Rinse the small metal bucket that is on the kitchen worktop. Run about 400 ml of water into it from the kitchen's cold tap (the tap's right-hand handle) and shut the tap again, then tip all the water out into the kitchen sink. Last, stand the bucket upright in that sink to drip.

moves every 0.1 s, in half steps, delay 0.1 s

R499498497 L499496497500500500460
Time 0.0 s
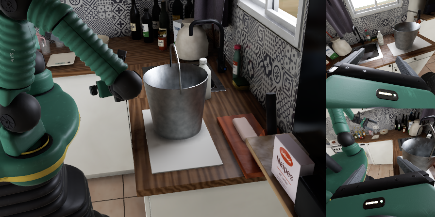C528 R453616512469539587594498534110e417537462 L395617661592539496480537409110e355547602

R498496493 L506496491500500500460
R496494488 L513496484501502503460
R492492477 L527496470502506507468
R488490465 L543496457503508510500
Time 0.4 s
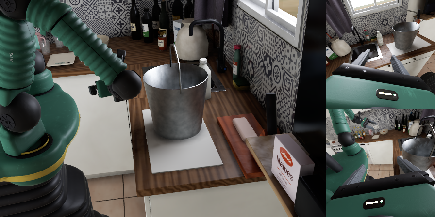C528 R452615510469539587594498534110e416537462 L398617658591541495478537410059e357545600

R485488456 L557498443502510512500
R484484448 L568498432503512514500
R482482443 L575498424502514516500
R482482443 L576500422502514518500
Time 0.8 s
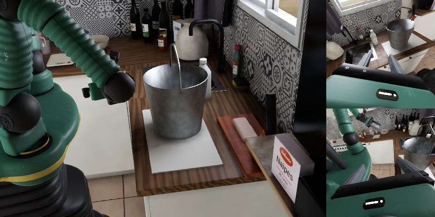C528 R449613500470539587594497534110e413536461 L412617645586550488467536413056e365539589

R481482445 L573502423502514518500
R479482444 L573502423504516517500
R480482443 L571504423504516517500
R481484445 L569508422502514516500
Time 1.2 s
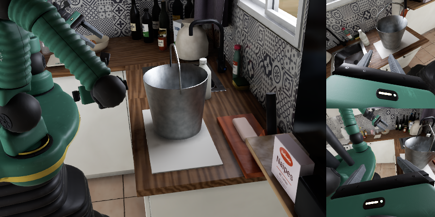C528 R445609489470539587594497534110e411536460 L428619629577561481453533418056e372535576

R481484450 L570510420502514516500
R483486455 L570512420503514514500
R488488465 L568514421503512514500
R492492477 L565516422502512516500
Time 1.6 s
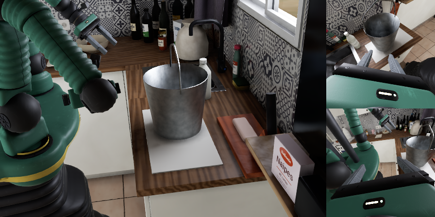C528 R442607479470539587594498534110e411536458 L443622612567570475442528424056e375534565

R494494489 L563516422502514516500
L562518419503514514500
L561522421501512513500
L561524421501512513500
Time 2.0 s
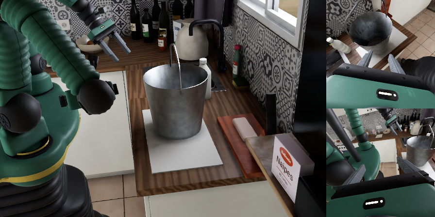C528 R441606478469539587594498534110e411536458 L457627594556578470432522430056e377534562

L561524421503512514500
L559524420503512514500
L555522427501512513500
L546518437500510511500
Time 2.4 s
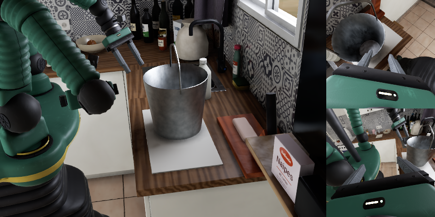C528 R441606478469539587594498534110e411536458 L471633576542584467423515438056e381535568

L535512454502508507500
L523508468500504504500e516506530
L511504483499502502500
hold
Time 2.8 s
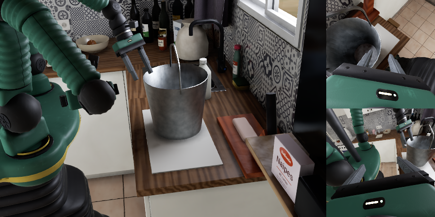C528 R442606478469539587594498534110e411536458 L475635570538586466420512441056e385536574

hold
L497496501
hold
R498498499
hold
R496496500 L493496502
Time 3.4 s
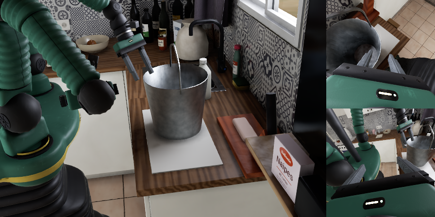C528 R441606478469539587594498534110e411536458 L476635570538586466420512441056e385536575

hold
hold
hold
hold
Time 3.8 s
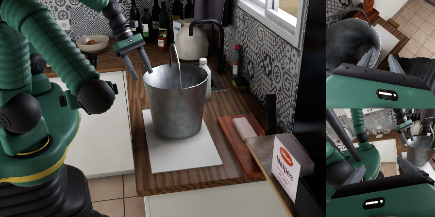C528 R441606478469539587594498534110e411536458 L475635570538586466420512441056e384536574

L503508499
L506522496
L512540492
L518556488
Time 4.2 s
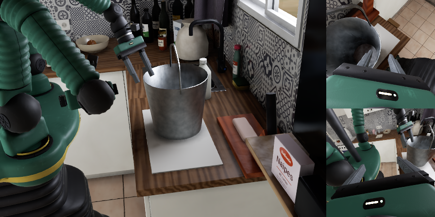C528 R441606478469539587594498534110e411536458 L477642568538586466420512441056e387537579

L521566485
L520566487
L515558489
L512550492501500498474
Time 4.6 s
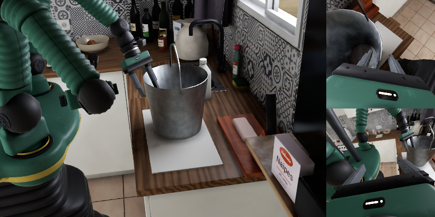C528 R441606478469539587594498534110e411536458 L481654566538586466420512441056e397543589

L507534494
L503518497
L498506499
hold
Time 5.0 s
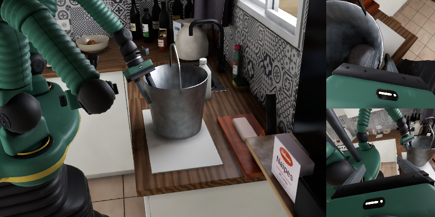C528 R441606478469539587594498534110e411536458 L483660565539586466420512441030e401546592

hold
L498496499500500500470
hold
hold
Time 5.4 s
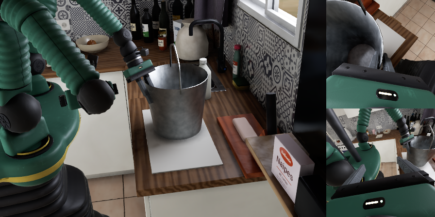C528 R441606478469539587594498534110e411536458 L483660565539586466420512441006e401545592

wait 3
L496492499
L493484497
R496496499 L490470492500498500500
L486460482
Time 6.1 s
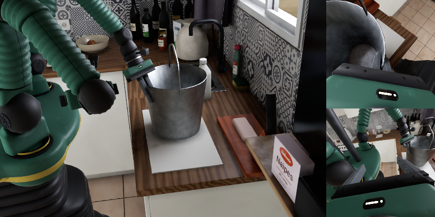C528 R441606478469539587594498534110e410536458 L482658564537586465420511441006e400544590

L477456461
L472456440503498497500
L471458420504496495500
L473466405501496496500
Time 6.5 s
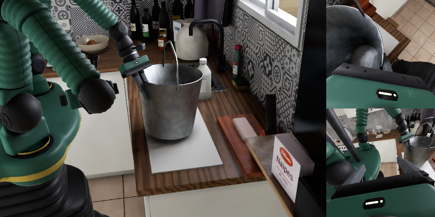C528 R441606478469539587594498534110e410536458 L478651555537586466422509438007e393538578

L481474396501496498500
L492480394501496498500
L504484392501496496500
L509486390500496496500
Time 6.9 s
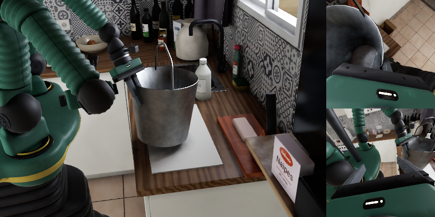C528 R441606478469539587594498534110e410536458 L474647533537587467425508435007e392537568

L510486388500496496500
L509486390499496497500
L507486402499496497500
L505488416500496496500
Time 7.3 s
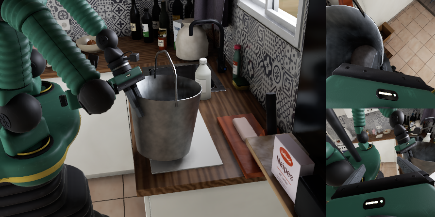C528 R441606478469539587594498534110e410536458 L477646507537587468428505431007e398538560

L503488443
L499488465501500496500
L496490488
hold
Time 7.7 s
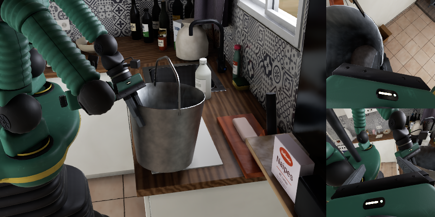C528 R441606477469539587594498534110e410536458 L478645497538586467429504430007e400539556

hold
L495492507507500494500
hold
hold
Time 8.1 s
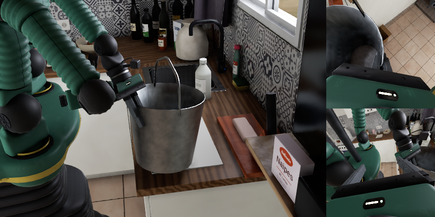C528 R441606478469539587594498534110e410536458 L478645497539586468429506430007e399539555

L498492506504502495500
B500503500
L497492507506500496500 B501509499
B503515498
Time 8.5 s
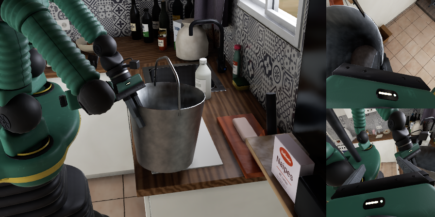C528 R441606478469539587594498534110e410536460 L478646497539586468428506430007e399539556

B504521498
B504528498
L496492516504500495500 B505534497
B507538496
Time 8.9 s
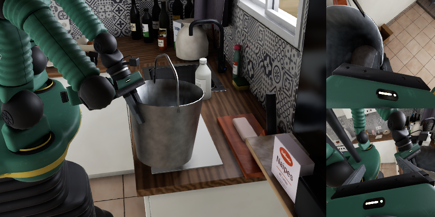C528 R440606488470538587594498534110e408535472 L477646507539587468428507431007e398539568

L494490510504500495500 B508543495
B508548495
L498492506 B508553495
B509556495
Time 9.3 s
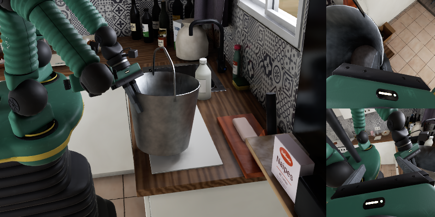C528 R438606510471539588595498532110e406535492 L475645529539586468427507432007e397539589

B510560494
B511563493
B511566493
B511568493
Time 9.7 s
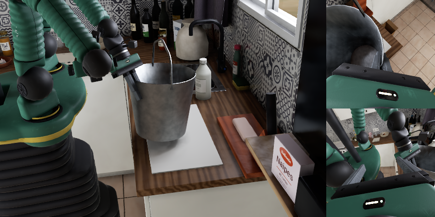C528 R436606533473539588595498530110e403535519 L473645551538586467426507433007e396539616

B511570493
B512571493
B512572493
B512572493
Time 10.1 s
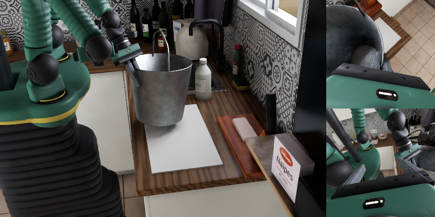C528 R433606567475539589596498528110e401536550 L471645584537586466424507435007e396539647

B512571493
B512569493
B511567494
B511566494
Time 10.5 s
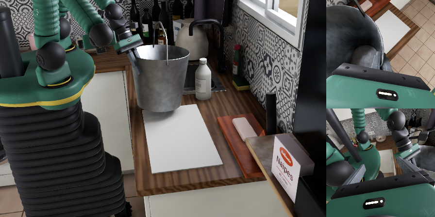C528 R432606597477539589596498526110e399536580 L470645614537586465423507436007e396539677

B511563494
B510560494
B509556494
B508552495
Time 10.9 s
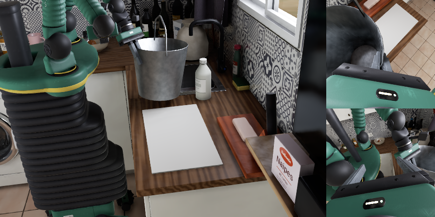C528 R431606620478539590597498525110e398536607 L470645636536586465422507438007e397539703

B508547495
R495498496 B507543496
B506538496
B505532497
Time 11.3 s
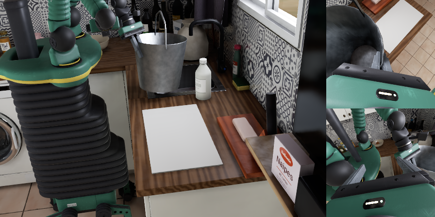C528 R431606641479539590597498523110e398536626 L469645656536586464421507439007e398539723

B504526497
B503520498
B503514499
B502508499
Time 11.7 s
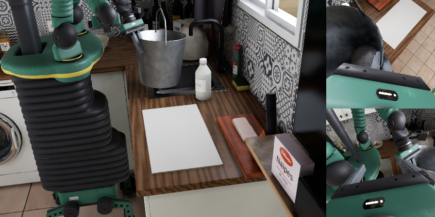C528 R431606651480539590597498523110e398536635 L469645666535586464421507439007e398539732

hold
hold
hold
hold
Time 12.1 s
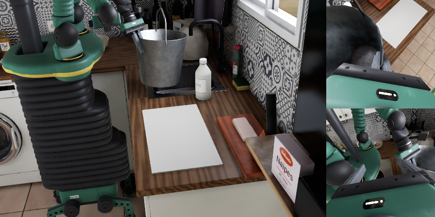C528 R431606651480539590597498522110e398536636 L470645666535586464421507440007e399539732

hold
hold
L498496510507504494500
L500500515509508495500
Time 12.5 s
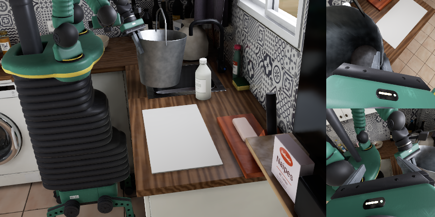C528 R431606651480539590597498522110e398536636 L470645666535586464420507440007e399539732

L506504524513512494500
L510510534520516493500
R509498506500504500500 L515516543524522492500
R522498511497508501460 L521520545524526492500
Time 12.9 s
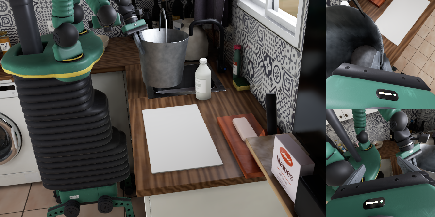C528 R431606651481539590598498522110e398536636 L471649670533589469415514450007e402540733

R543500517497516501460 L527526547523526492500
R564504523496524500460 L525530544523524492500e533518492
R581506528495530502460 L521538539522522494500e535520488
R595508533494536504460 L519544533519516495500e535522482
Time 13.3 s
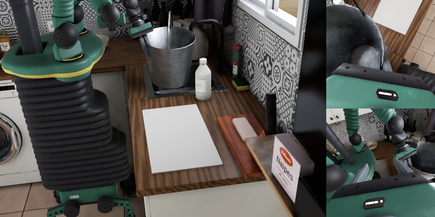C528 R443607655492541591600499509070e399536636 L477657679528593476407520470007e411544733

R603510534494540504500 L512550529515510495500e531524476
R605512533493540502500 L508552524511506494500e525524474
R603514532493540502500 L505554521506502491500e524524473
R603518532493540502500 L504552523503496493500e523522475
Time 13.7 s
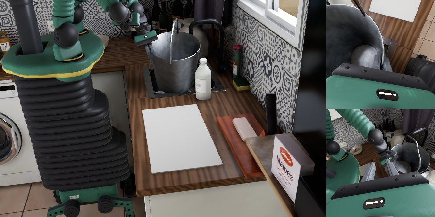C528 R465610661514545588598502483038e400536637 L480669684526595481405522479007e419550730

R604522530493540502500 L503548529498490493500e522522483
R604526530492540503500 L507544537495486491500e522520494
R604530530492540503500 L510536547490484492500e522518511
R602534530493540502500 L509526553486482492500e522514526
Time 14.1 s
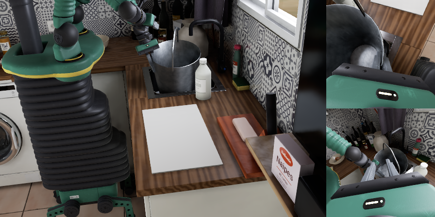C528 R488616667535550579590504457038e405537638 L482681689530593479407523471007e426555733

R600538529493540502500 L511518560484478492500e518514542
R599540528493540502500 L509512564486478492500e518514552
R596542525493540502500 L516512573487476489500e519518566
R596544523493540502500 L516518584489474489500e519524572
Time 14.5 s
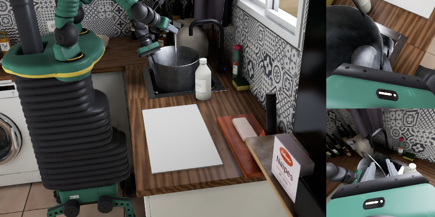C528 R510625673554554565575504434038e414539639 L484686697533589468411518457007e430559747

R597546527492538503500 L508508557494484493500e507514542
R593548526492536503500 L500498522497494497500e503506514
R587550524493534502500 L500494511e500500496
R580552527494530500500 Le499498487
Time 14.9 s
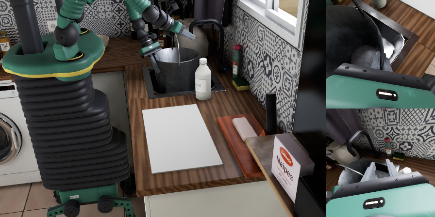C528 R531636679566558547556502417038e427546642 L487689707538586466417515446007e432561756

R570552536496524500500 Le499498487
R563552546496516500500 Le499498487
R556552559 Le499498487
R550554565498504499500 Le499498487
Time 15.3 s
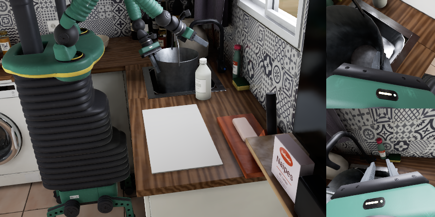C528 R547648687571561535544501410038e440556652 L486689707538586466417515446007e432561756

R545552565 Le499498487
R545552567 Le499498487
R545552567 Le500500489
R543552564 Le501498487
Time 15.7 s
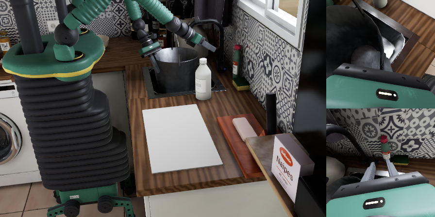C528 R557660702571561534543501410038e450570662 L486689707538586466417515446007e432561756

R539546558 Le500498485
R532538549 Le499498487
R521526534 Le499498487
R513514522 L497490501e501498487
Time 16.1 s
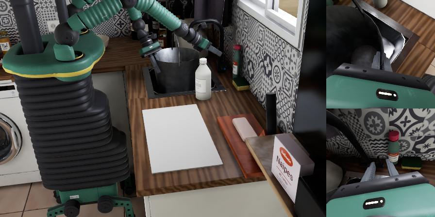C528 R566670713572561534543500410038e456584667 L486689707538586466417515446007e432561756

R505506510 Le501498487
Le500498485
Le500498485
Le500498485
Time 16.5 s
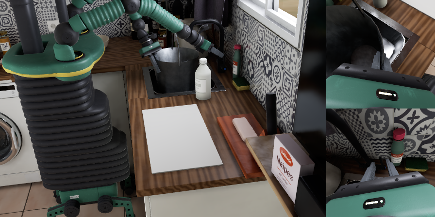C528 R568672716572561534543500410038e457587668 L486689707538586466417515446007e432561756

Le500498485
Le500498485
R493494497 Le499498487
Le499498487
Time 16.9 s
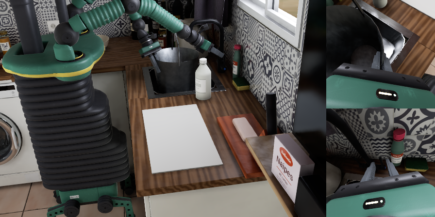C528 R567672715572561534543500410038e457586668 L486689707538586466417515446007e432561756

R493494497 Le500498485
R494494498 Le499498487
Le500500485
Le499498487
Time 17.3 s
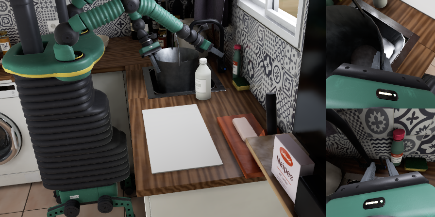C528 R567671715572561534543500410038e456586668 L486689707538586466417515446007e432561756

hold
hold
R501502503500500500491
R508508507
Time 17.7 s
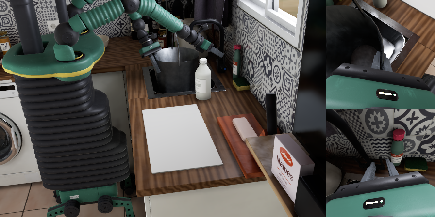C528 R567672716572561534543500410037e457587668 L486688707538586466417515446007e431561756

R520516514
R529522518
R533524520
R532522517501500498500
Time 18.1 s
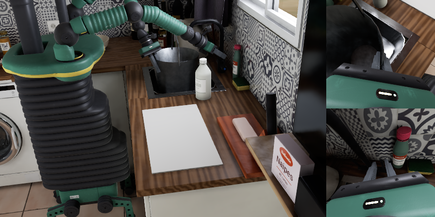C528 R574677720572561534543500410029e461601665 L486689707538586466417515446007e431561756

R525516512
R516510504
hold
hold
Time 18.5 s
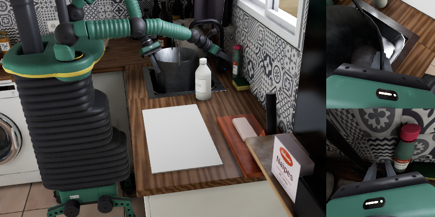C528 R579680721572561534543500410029e462614666 L486689707538586466417515446007e431561756

R494494500
R494494500500500500492
hold
R493494497501502498492
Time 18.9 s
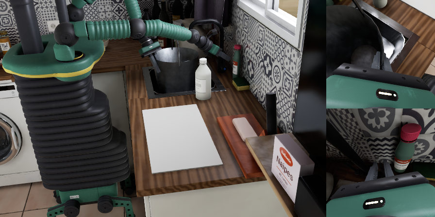C528 R579680722572561534543500410021e462615666 L486689707538586466417515446007e431561756

hold
R491494501500500500494
hold
hold
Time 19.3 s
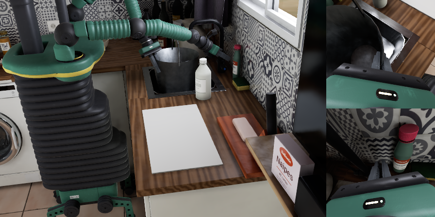C528 R579680721572561533542500409011e462614666 L487689707538586466417515446007e431561756

hold
R490494505500500500496
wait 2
R483496504496492499500
R477496504493484497500
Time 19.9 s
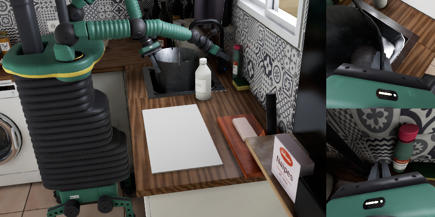C528 R579680721572560534544499410011e462614665 L487689707538586466417515446007e431561756

R469498503484478496500
R464500503478472496500
R469500503475468492500
R473500504474468490500
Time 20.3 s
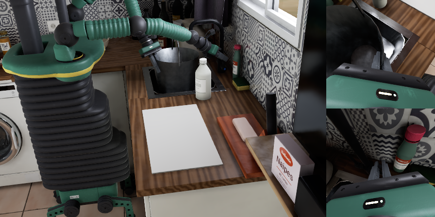C528 R574681721567562541560487421011e463610658 L487689707538586466417515446007e431561756

R474502505474470490500
R477502504472472489500
R479500505473472487500
R480500503475472486500
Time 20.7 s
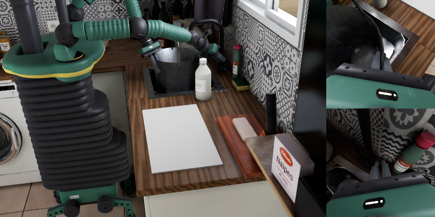C528 R571682721564564543573469438011e464610654 L486689707538586466417515446007e431561756

R481500503475470486500
R481500503475470486500
R484500502477472487500
R484500502479472487500
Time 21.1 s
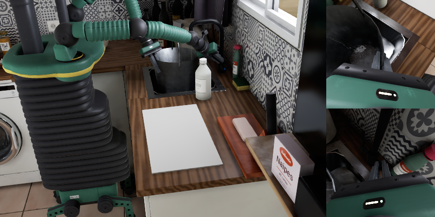C528 R569683721561565545579453461011e464612651 L487689707538586466417515446007e431561756

R486498503481478488500
R487498501487484490500
R490496503493490495500
hold
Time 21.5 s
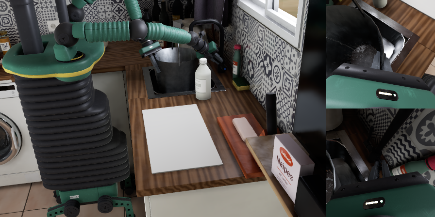C528 R568684721560566546580445476011e464613650 L487689707538586466417515446007e431561756

hold
hold
hold
hold
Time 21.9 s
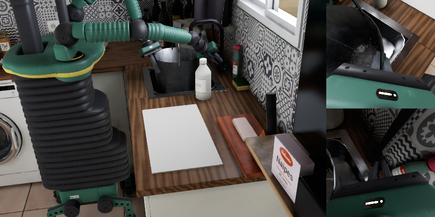C528 R568684721559566546580445477011e464613650 L487689707538586466417515446007e431561756

hold
hold
hold
hold
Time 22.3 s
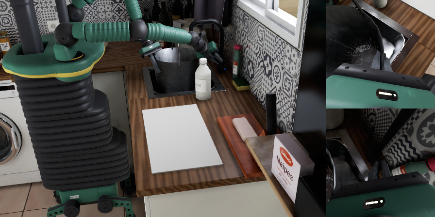C528 R568684721559566546580445477011e464613650 L487689707538586466417515446007e432561756

L497492503505500493500
hold
hold
hold
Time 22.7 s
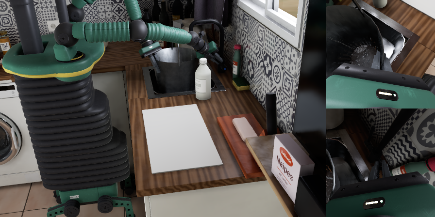C528 R568684721559566546580445477011e464613650 L486689707538586466417515446007e432561756

hold
hold
hold
hold
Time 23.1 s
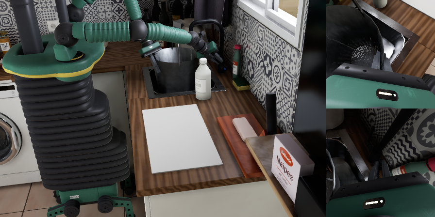C528 R568684721559566546580445477011e464613650 L486689707538586466417515446007e432561756

hold
hold
hold
hold
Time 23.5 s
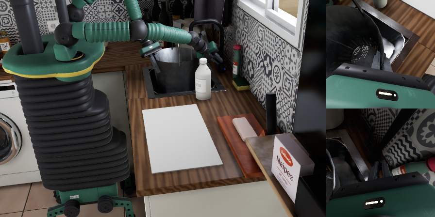C528 R568684721559566546580445477011e464613650 L486689707538586466417515446007e432561756

hold
hold
hold
hold
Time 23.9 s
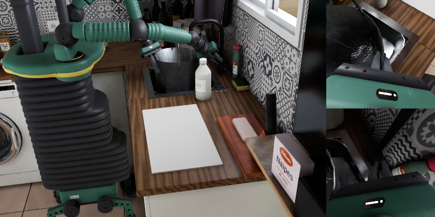C528 R568684721559566546580445477011e464613650 L486689707538586466417515446007e432561756

hold
hold
hold
hold
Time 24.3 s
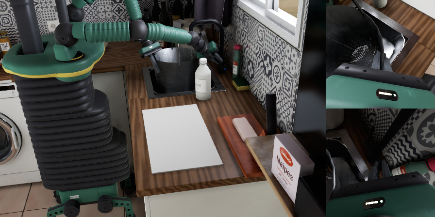C528 R568684721559566546580445477011e464613650 L486689707538586466417515446007e432561756

hold
hold
hold
hold
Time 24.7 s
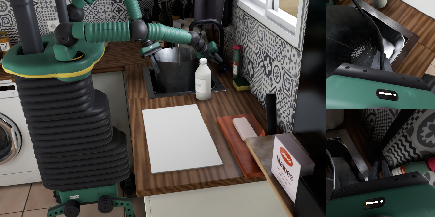C528 R568684721559566546580445477011e464613650 L486689707538586466417515446007e432561756

hold
hold
hold
hold
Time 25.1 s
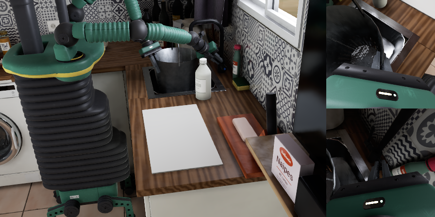C528 R568684721559566546580445477011e464613650 L486689707538586466417515446007e432561756

hold
hold
hold
hold
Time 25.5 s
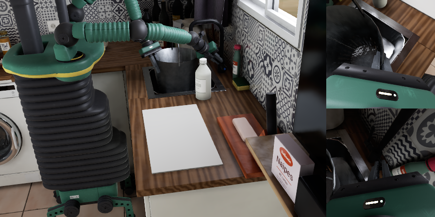C528 R568684721559566546580445477011e464613650 L486689707538586466417515446007e432561756

hold
hold
hold
hold
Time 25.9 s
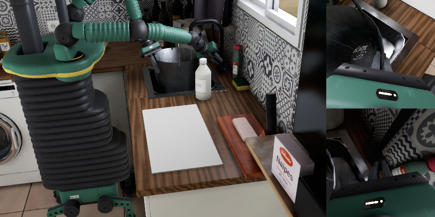C528 R568684721559566546580445477011e464613650 L486689707538586466417515446007e432561756

hold
hold
hold
hold
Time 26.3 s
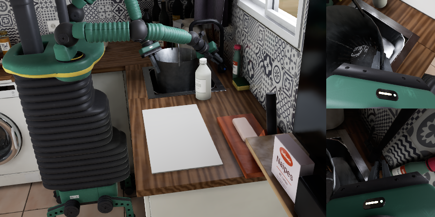C528 R568684721559566546580445477011e464613650 L486689707538586466417515446007e432561756

hold
hold
hold
hold
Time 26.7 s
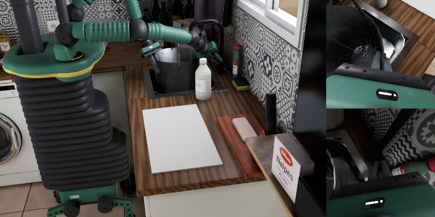C528 R568684721559566546580445477011e464613650 L486689707538586466417515446007e432561756

hold
hold
hold
hold
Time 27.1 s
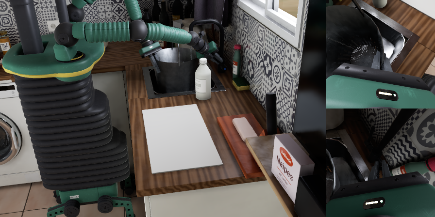C528 R568684721559566546580445477011e464613650 L486689707538586466417515446007e432561756

hold
hold
hold
hold
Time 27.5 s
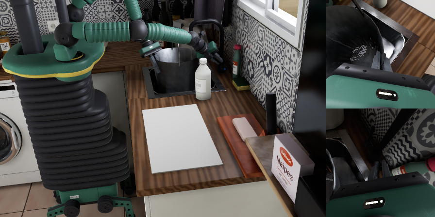C528 R568684721559566546580445477011e464613650 L486689707538586466417515446007e432561756

hold
hold
hold
hold
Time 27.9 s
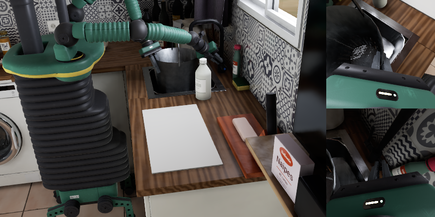C528 R568684721559566546580445476011e464613650 L486689707538586466417515446007e432561756

hold
hold
hold
hold
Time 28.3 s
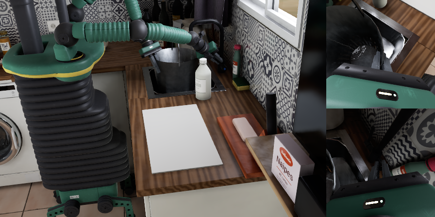C528 R568684721559566546580445477011e464613650 L486689707538586466417515446007e432561756

hold
hold
hold
hold
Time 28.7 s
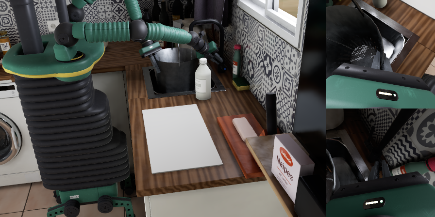C528 R568684721559566546580445476011e464613650 L486689707537586466417515446007e432561756

hold
hold
hold
hold
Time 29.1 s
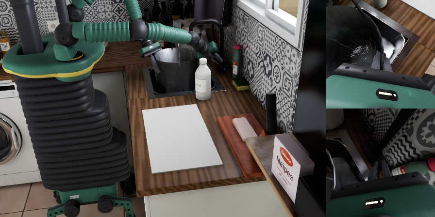C528 R568684721559566546580445476011e464613650 L486689707537586466417515446007e432561756

hold
hold
hold
hold
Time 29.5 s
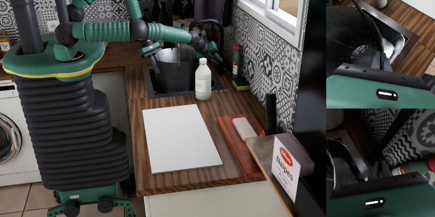C528 R568684721559566546580445476011e464613650 L486689707537586466417515446007e432561756

hold
hold
hold
hold
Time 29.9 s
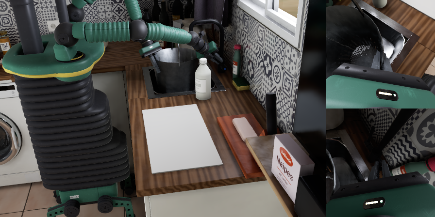C528 R568684721559566546580445476011e464613650 L486689707537586466417515446007e432561756

hold
hold
hold
hold
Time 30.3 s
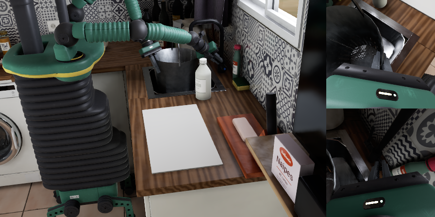C528 R568684721559566546580445476011e464613650 L486689707537586466417515446007e432561756

hold
hold
hold
hold
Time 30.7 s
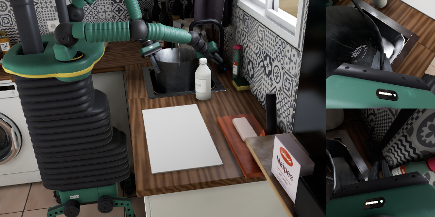C528 R568684721559566546580445476011e464613650 L486689707537586466417515446007e432561756

hold
hold
hold
hold
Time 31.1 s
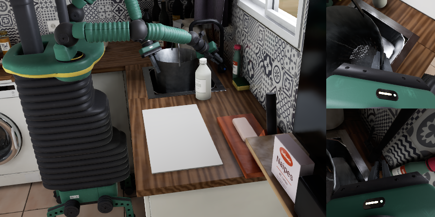C528 R568684721559566546580445476011e464613650 L486689707537586466417515446007e432561756

hold
hold
hold
hold
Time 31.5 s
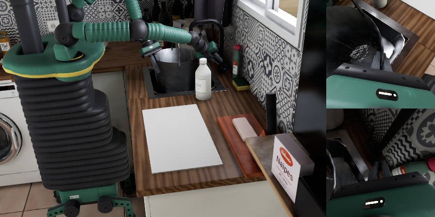C528 R568684721559566546580445476011e464613650 L486689707537586466417515446007e432561756

hold
hold
hold
hold
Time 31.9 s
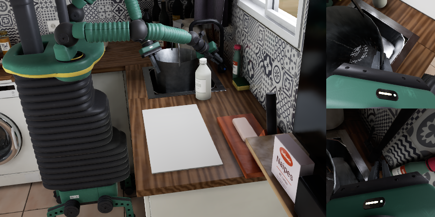C528 R568684721559566546580445476011e464613650 L486689707537586466417515446007e432561756

hold
hold
hold
hold
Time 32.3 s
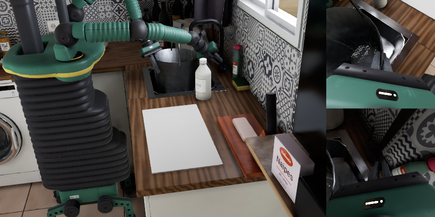C528 R568684721559566546580445476011e464613650 L486689707537586466417515446008e432561756

hold
hold
hold
hold
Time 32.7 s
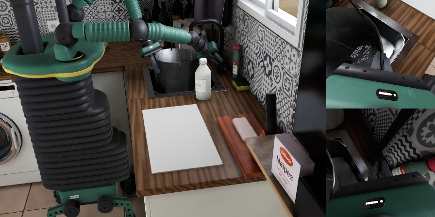C528 R568684721559566546580445476011e464613650 L486689707537586466417514446008e432561756

hold
hold
hold
hold
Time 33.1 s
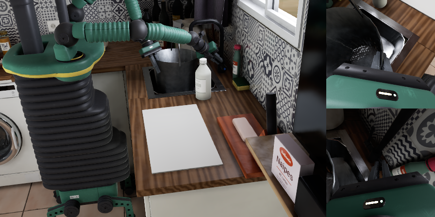C528 R568684721559566546580445476011e464613650 L486689707537586466417514446008e432561756

hold
hold
R494494500504506501500
R496492500510512506500
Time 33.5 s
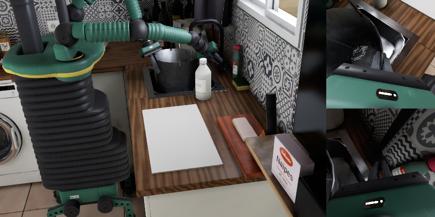C528 R568684721560566546580445475011e464612650 L486689707537586466417514446008e432561756

R497492501515520510500
R500490500520526514500
R500490500522528515500
R502490501524530516500
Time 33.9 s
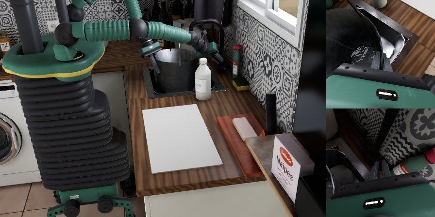C528 R570683721562565545578457455011e464611652 L487689707537586466417514446009e432562756

R502490501524530516500
R502490501525530514500
R504490501523530513500
R504490501523528513500
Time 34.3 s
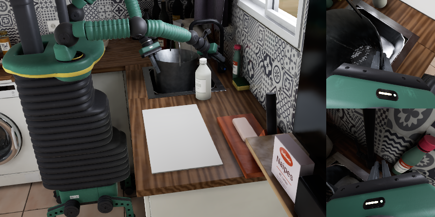C528 R572682721565564541569474433011e463610656 L486689707537586466417514446009e432562757

R507490503525528512500
R509490504526530510500
R514490503525530508500 L499490504
R516490504524530505500
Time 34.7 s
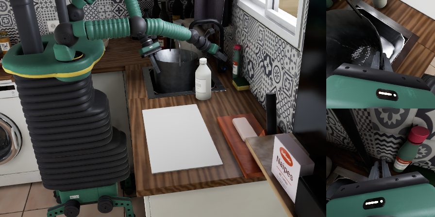C528 R576681721569563537554490416011e463611661 L486689707537586466417514446009e432562757

R516492504520524504500
R511494504516516502500
R505496504
hold
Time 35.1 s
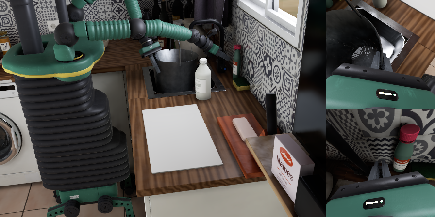C528 R579680721572561533542500409011e461616666 L486689707537586466417514446009e432562757

hold
R492496503503500499500
hold
hold
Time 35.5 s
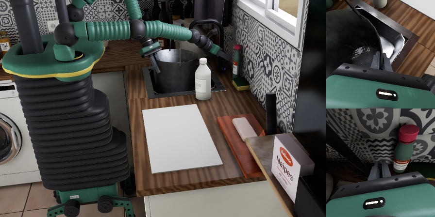C528 R579680721572561533541500409011e461616666 L486689707537586466417514446009e432562757

hold
R494498504504500501519
hold
hold
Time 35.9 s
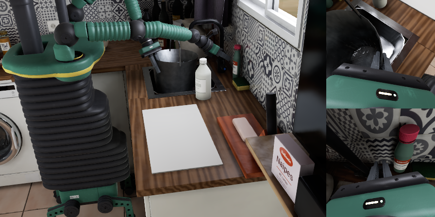C528 R580681722572561534541502409029e461618667 L487689707537586466417514446009e432562757

hold
R491490496501500498500
hold
R488490497
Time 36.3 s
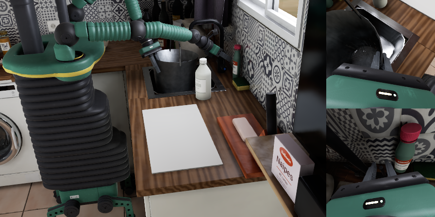C528 R580680722572561534541502409030e461617666 L487689707537586465417514446009e432562757

R482486497499498497500
R475478492e504440491 Le496490477
R460468482
R446458472
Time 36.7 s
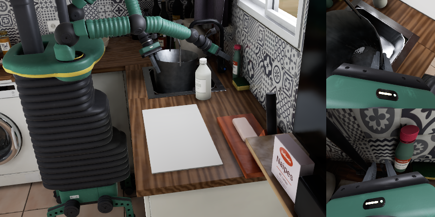C528 R576677721572560534542501409030e461604665 L487689707537586465417514446009e432562757

R435446457497498501500
R431438445
R435436436
R439438431
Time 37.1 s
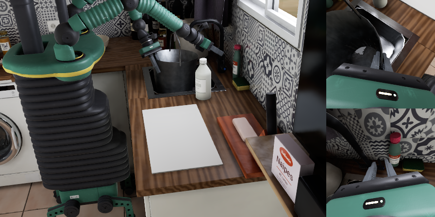C528 R564665709572560534543500410030e453578667 L487689707537586465417514446009e432562757

R444438430
R446436429 L497488501
R446436429 L501480498505498493500
R446436429 L506470491504494495500
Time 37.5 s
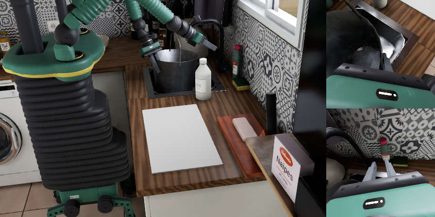C528 R552651692572560534542500409030e444561658 L487687707537586465417513445010e431561757

R445436431 L516452482501490498500
R446436429500500500500 L525432474496484500500
R448438426499502502500 L534412464493480502500
R449440426499504504500 L538402459490476503500
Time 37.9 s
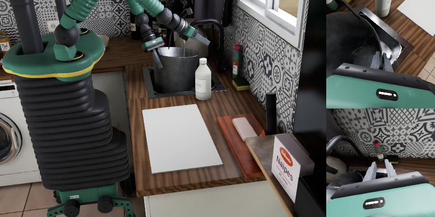C528 R543639678573560533541501409030e432549646 L492676701535586464423505436011e427556754

R452442421497506503500 L537396454488474504500
R453446417497508503500 L533398455485474505500
R455448418498510506500 L527402459484474507500
R455448418498512506500 L520404461484476509500e483486483
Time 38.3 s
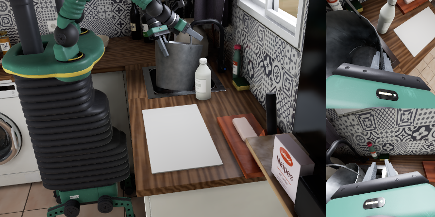C528 R534628660573563527535501406030e418541640 L500657691535584457437487424009e421550749

R454446415498512506500 L509410461482478508500e487490495
R456446416496512505500 L501418466480478507500e486488497
R456446416495512507500 L492428467476478508500e486490499
R454446415497512507500 L488436470473480509500e490494505
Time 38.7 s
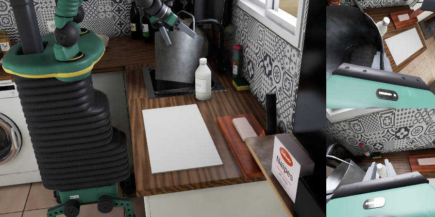C528 R523617639572567519524501403030e406537642 L501639681534577446453464419007e418548751

R456446416498514506500 L486446475474482511500e492496510
R459446417496514505500 L482452480476484512500e493496508
R463452425496510505500 L478458480473484513500e495498513
R467458437496508505500 L476462478471484512500e499504523
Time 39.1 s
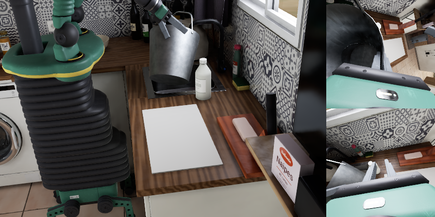C528 R516608624571569512516501401030e397535643 L499631675534568435466444424006e416548756

R476470456497506503500 L475472482473484513500e502508527
R482478474497504501500 L473480481473486513500e508514533
R490488487 L473486481470486512500e519532555
R496492500 L471496486471484514500e526548566
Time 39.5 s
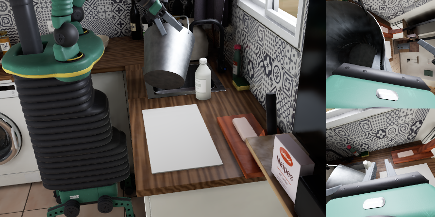C528 R512604617570571509513500401030e395535643 L495628670536556425480426436006e418552766

L470498488468486511500e536578589
L473498498468490511500e541608604
R496496505500502500500 L480500512470494510500e529616595
R495496502 L489496522473496504500
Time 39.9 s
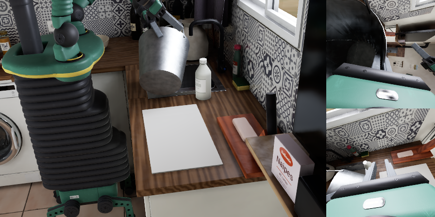C528 R513604617570571509512500401030e395535643 L491629669540541418491413452006e426573787

L491498533473500504500
L493498540474502505500
L498498544477500504500
L499498545478500502500e478552539
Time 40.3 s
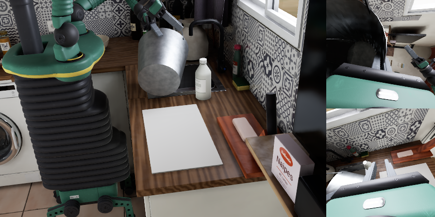C528 R513604617570571509512500401030e395535643 L491631676539528412494406468006e424590800

L499498545475500503500e480556533
L499498547469500507500e480550529
L499496551469500507500
L500492554468498505500
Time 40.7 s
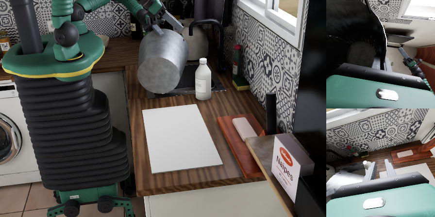C528 R513604617570571509512500401030e395534643 L492632686538511408497401487006e419600807

L501492558466500504500
L499490562463500502500
L501490558464500505500
L502488550468498505500
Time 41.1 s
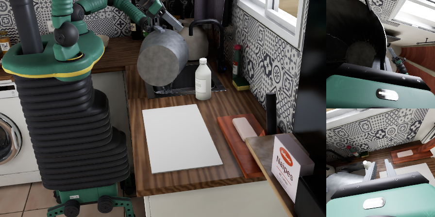C528 R513604617570571509512500401030e395534643 L493632699537490408500401510006e414609811

L501490537475498503500
L498492523484500502500
L496492509489500500500
hold
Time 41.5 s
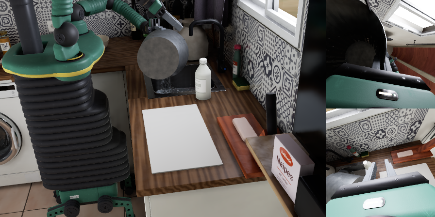C528 R512604618570571509512500401030e395534643 L494631705537482409501402520006e412613812

hold
L496490499
hold
hold
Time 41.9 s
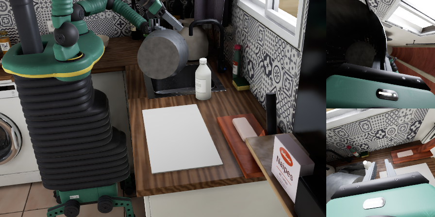C528 R513604617570571509512500401030e395534643 L494631705538482409501402520006e412613812

R497496501 L497490497
hold
L495490496
hold
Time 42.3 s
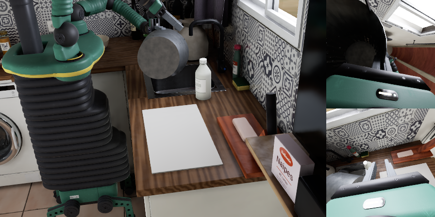C528 R513604618570571509512500401030e395534643 L494631704538482409501402520006e412613812

L496490499
hold
hold
hold
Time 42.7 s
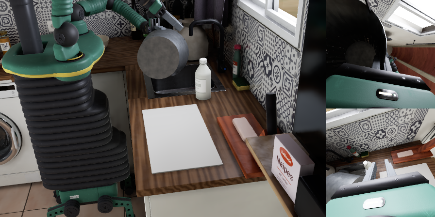C528 R513604618570571509512500401030e395534643 L494631704538482409501402520006e412613812

hold
hold
hold
hold
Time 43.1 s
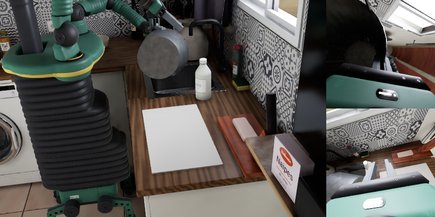C528 R513604618570571509512500401030e395534643 L494631704538482409501402520006e412613812

hold
hold
hold
hold
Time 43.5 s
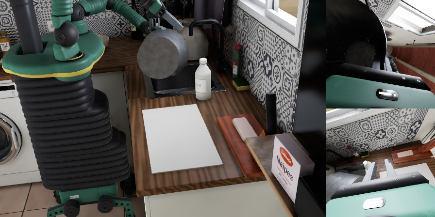C528 R513604618570571509512500401030e395534643 L494631704538482409501402520006e412613812

hold
hold
hold
hold
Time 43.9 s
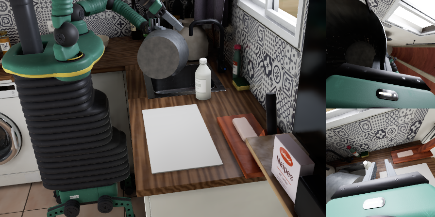C528 R513604618570571509512500401030e395534643 L494631704538482409501402520006e412613812

hold
hold
hold
hold
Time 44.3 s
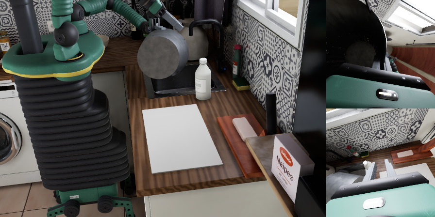C528 R513604618570571509512500401030e395534643 L494631704538482409501402520006e412613812

hold
hold
L494490493498502499500
L493488486504502500500
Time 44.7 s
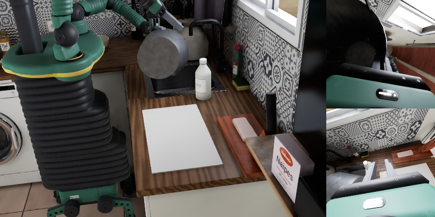C528 R513604618570571509512500401030e395534643 L494631704537483409501402519006e412612812

L490482477512502498500
L487480467517504496500
L484478459524506494500
L485478456528506494500
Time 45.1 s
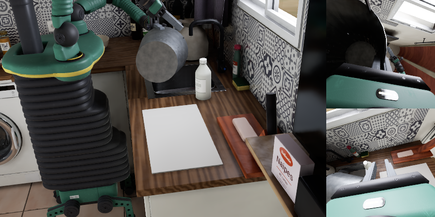C528 R513604618570571508512500401030e395534643 L492629698535499406499400501006e414599810

L487478456526506493500
L490480460527506491500
L498486467529506492500
L503490471532506491500
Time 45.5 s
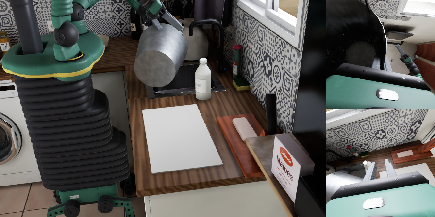C528 R513604618570571508512500401030e395534643 L490627689531522407494403475006e417579800

L510494476530506488500
L514498482530506488500
L518502488530506488500
L520506493531506486500e507454432
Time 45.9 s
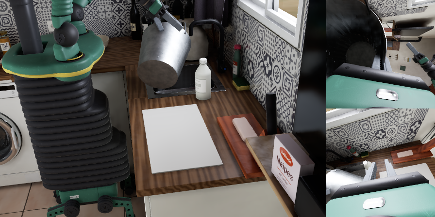C528 R513604618570571508512500401030e395534643 L493628685528543414486414452006e418561784

L520510497532506485500e508464436
L521514502534504485500e508470436
L522518504534506483500
L521524506533508483500
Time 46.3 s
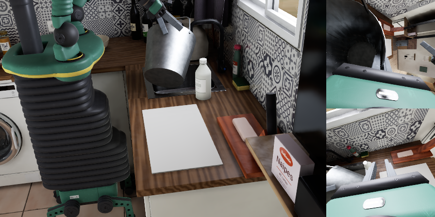C528 R513604618570571508512500401030e395535643 L499633685529562427475431432006e418553769

L520528510533508483500
L518534516534508483500
L512540518533510483500
L507546520533510483500
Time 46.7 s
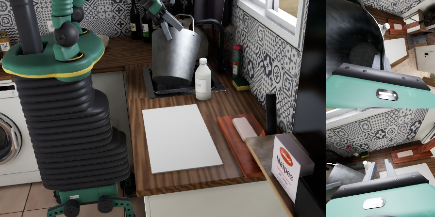C528 R513604617570571509512500401030e395535643 L503641687532574441464453420006e420551758

L501556524534512483500
L495562528535514482500
L488572532533516483500
L482578536532516485500
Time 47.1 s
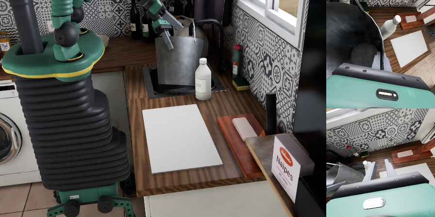C528 R513604617570571509512500401030e395535643 L503656692537582457451477416006e423552751

L479578537529514486500
L478578539526514484500
L480576539520512487500
L485572539518510488500
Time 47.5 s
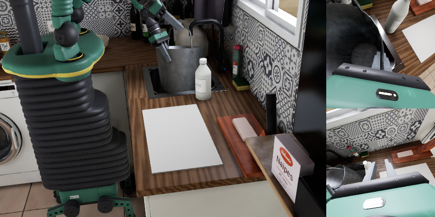C528 R513604617570571509512500401030e395535643 L500675698541584466441496419006e429557749

L488566536515510489500
L488558532513508490500
L489548528510506491500
L492538520509504493500
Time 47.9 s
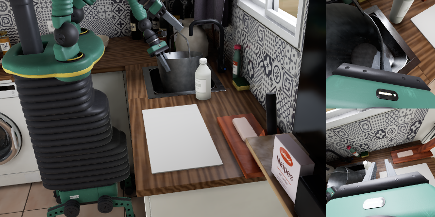C528 R513604618570571509512500401030e395535643 L499689704544583467436504423006e435565752

L493526512
L495516507506500496500
L496508500
L497502503
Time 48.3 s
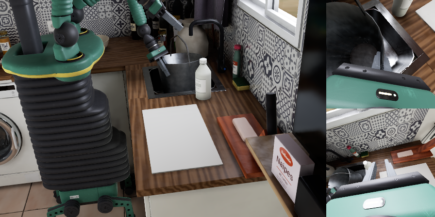C528 R513604617570571509512500401030e395535643 L498694705545584470435507424006e438568751

L499500504
hold
hold
hold
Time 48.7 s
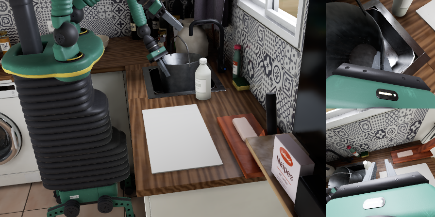C528 R512604617570571509512500401030e395535643 L498694706546583469436507424005e438569751

hold
hold
hold
hold
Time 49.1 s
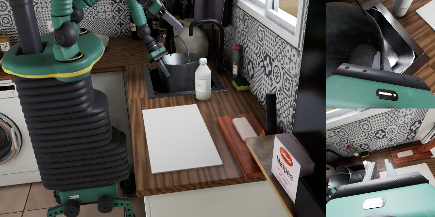C528 R512604617570571509512500401030e395535643 L498694706546583469436507424005e438569751

hold
L497496501499500497500
hold
L499496502
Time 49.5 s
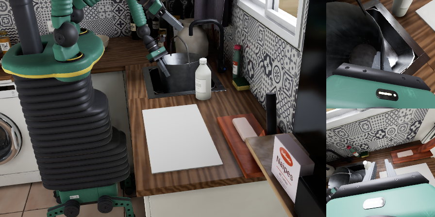C528 R513604617570571509512500401030e395535643 L498694706546583469436507424005e438569752

hold
L497496501499500497500
hold
L497494501
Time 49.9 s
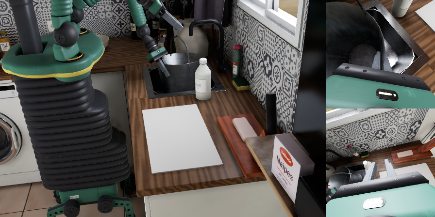C528 R513604617570571509512500401030e395535643 L498694706546583468436507424005e438569753

L497494501501500498500
L497496501502500501535
hold
hold
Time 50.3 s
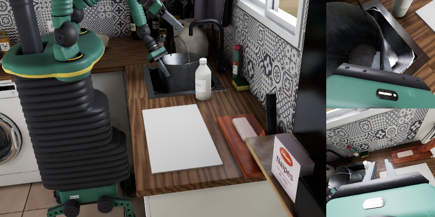C528 R513604617570571509512500401030e395535643 L498694706546583469436507424022e438569752

hold
hold
hold
hold
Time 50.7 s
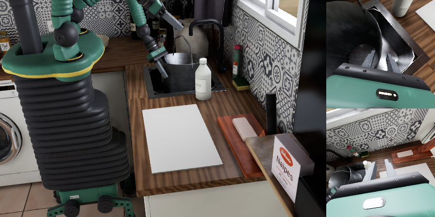C528 R513604617570571509512500401030e395535643 L498694706546583469436507424040e438569752

L497486503502500501500
L494472504504500501500
L489446506
L484420507
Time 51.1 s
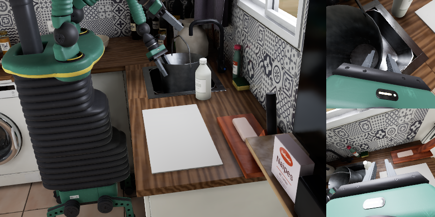C528 R513604617570571509512500401030e395535643 L497688706545584470436508424040e434563750

L475404509
L467402508
L455404506
L444410501
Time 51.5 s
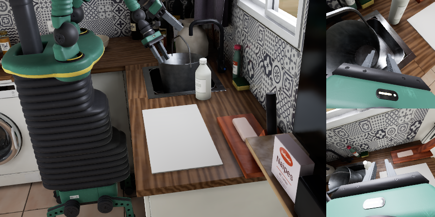C528 R513604617570571509512500401030e395535643 L491669708546584470436508424040e419549751

L435418500
L435424500
L446442500
L461462500
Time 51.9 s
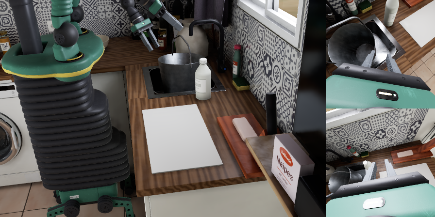C528 R512604617570571509512500401030e395535642 L478653708546584471436508424040e399539751

L480480501
hold
hold
L498498499
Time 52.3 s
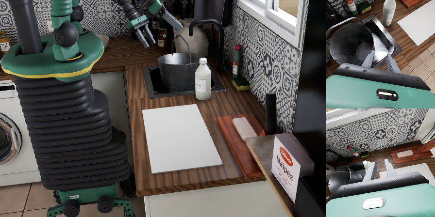C528 R513604617570571509512500401030e396535642 L476651708545584470436508424040e396538751

hold
hold
hold
hold
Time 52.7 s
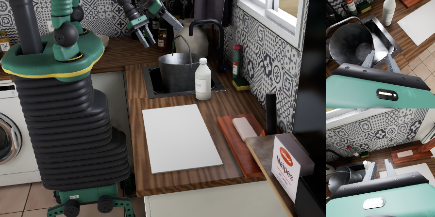C528 R512604617570571509512500401030e395535642 L476651707545584470436508424040e396538751

hold
hold
hold
hold
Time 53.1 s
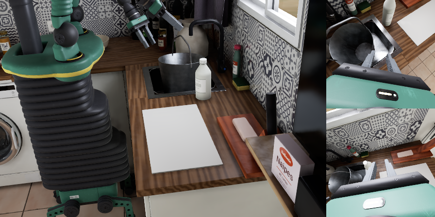C528 R513604617570571509512500401030e395535642 L476651707545584470436508424040e396538751

hold
hold
hold
hold
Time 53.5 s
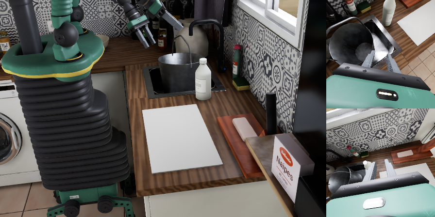C528 R513604617570571509512500401030e395535642 L476651707545584470436508424040e396538751

hold
hold
hold
hold
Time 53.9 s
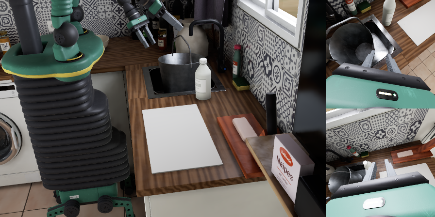C528 R513604617570571509512500401030e395535642 L476651707545584470436508424040e396538751

hold
hold
hold
hold
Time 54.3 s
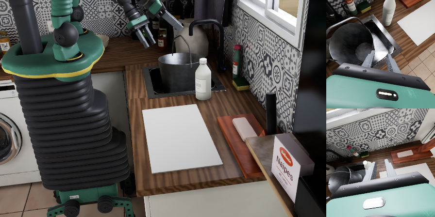C528 R513604617570571509512500401030e395535642 L476651707545584470436508424040e396538751

hold
hold
hold
hold
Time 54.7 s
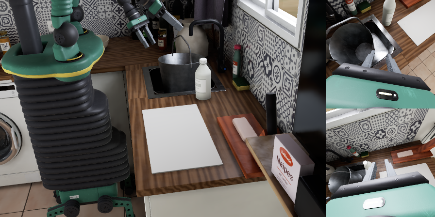C528 R513604617570571509512500401030e395535642 L476651707545584470436508424040e396538751

hold
hold
hold
hold
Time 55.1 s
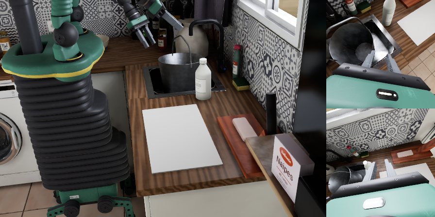C528 R513604617570571509512500401030e395535642 L476651707545584470436508424040e396538751

done
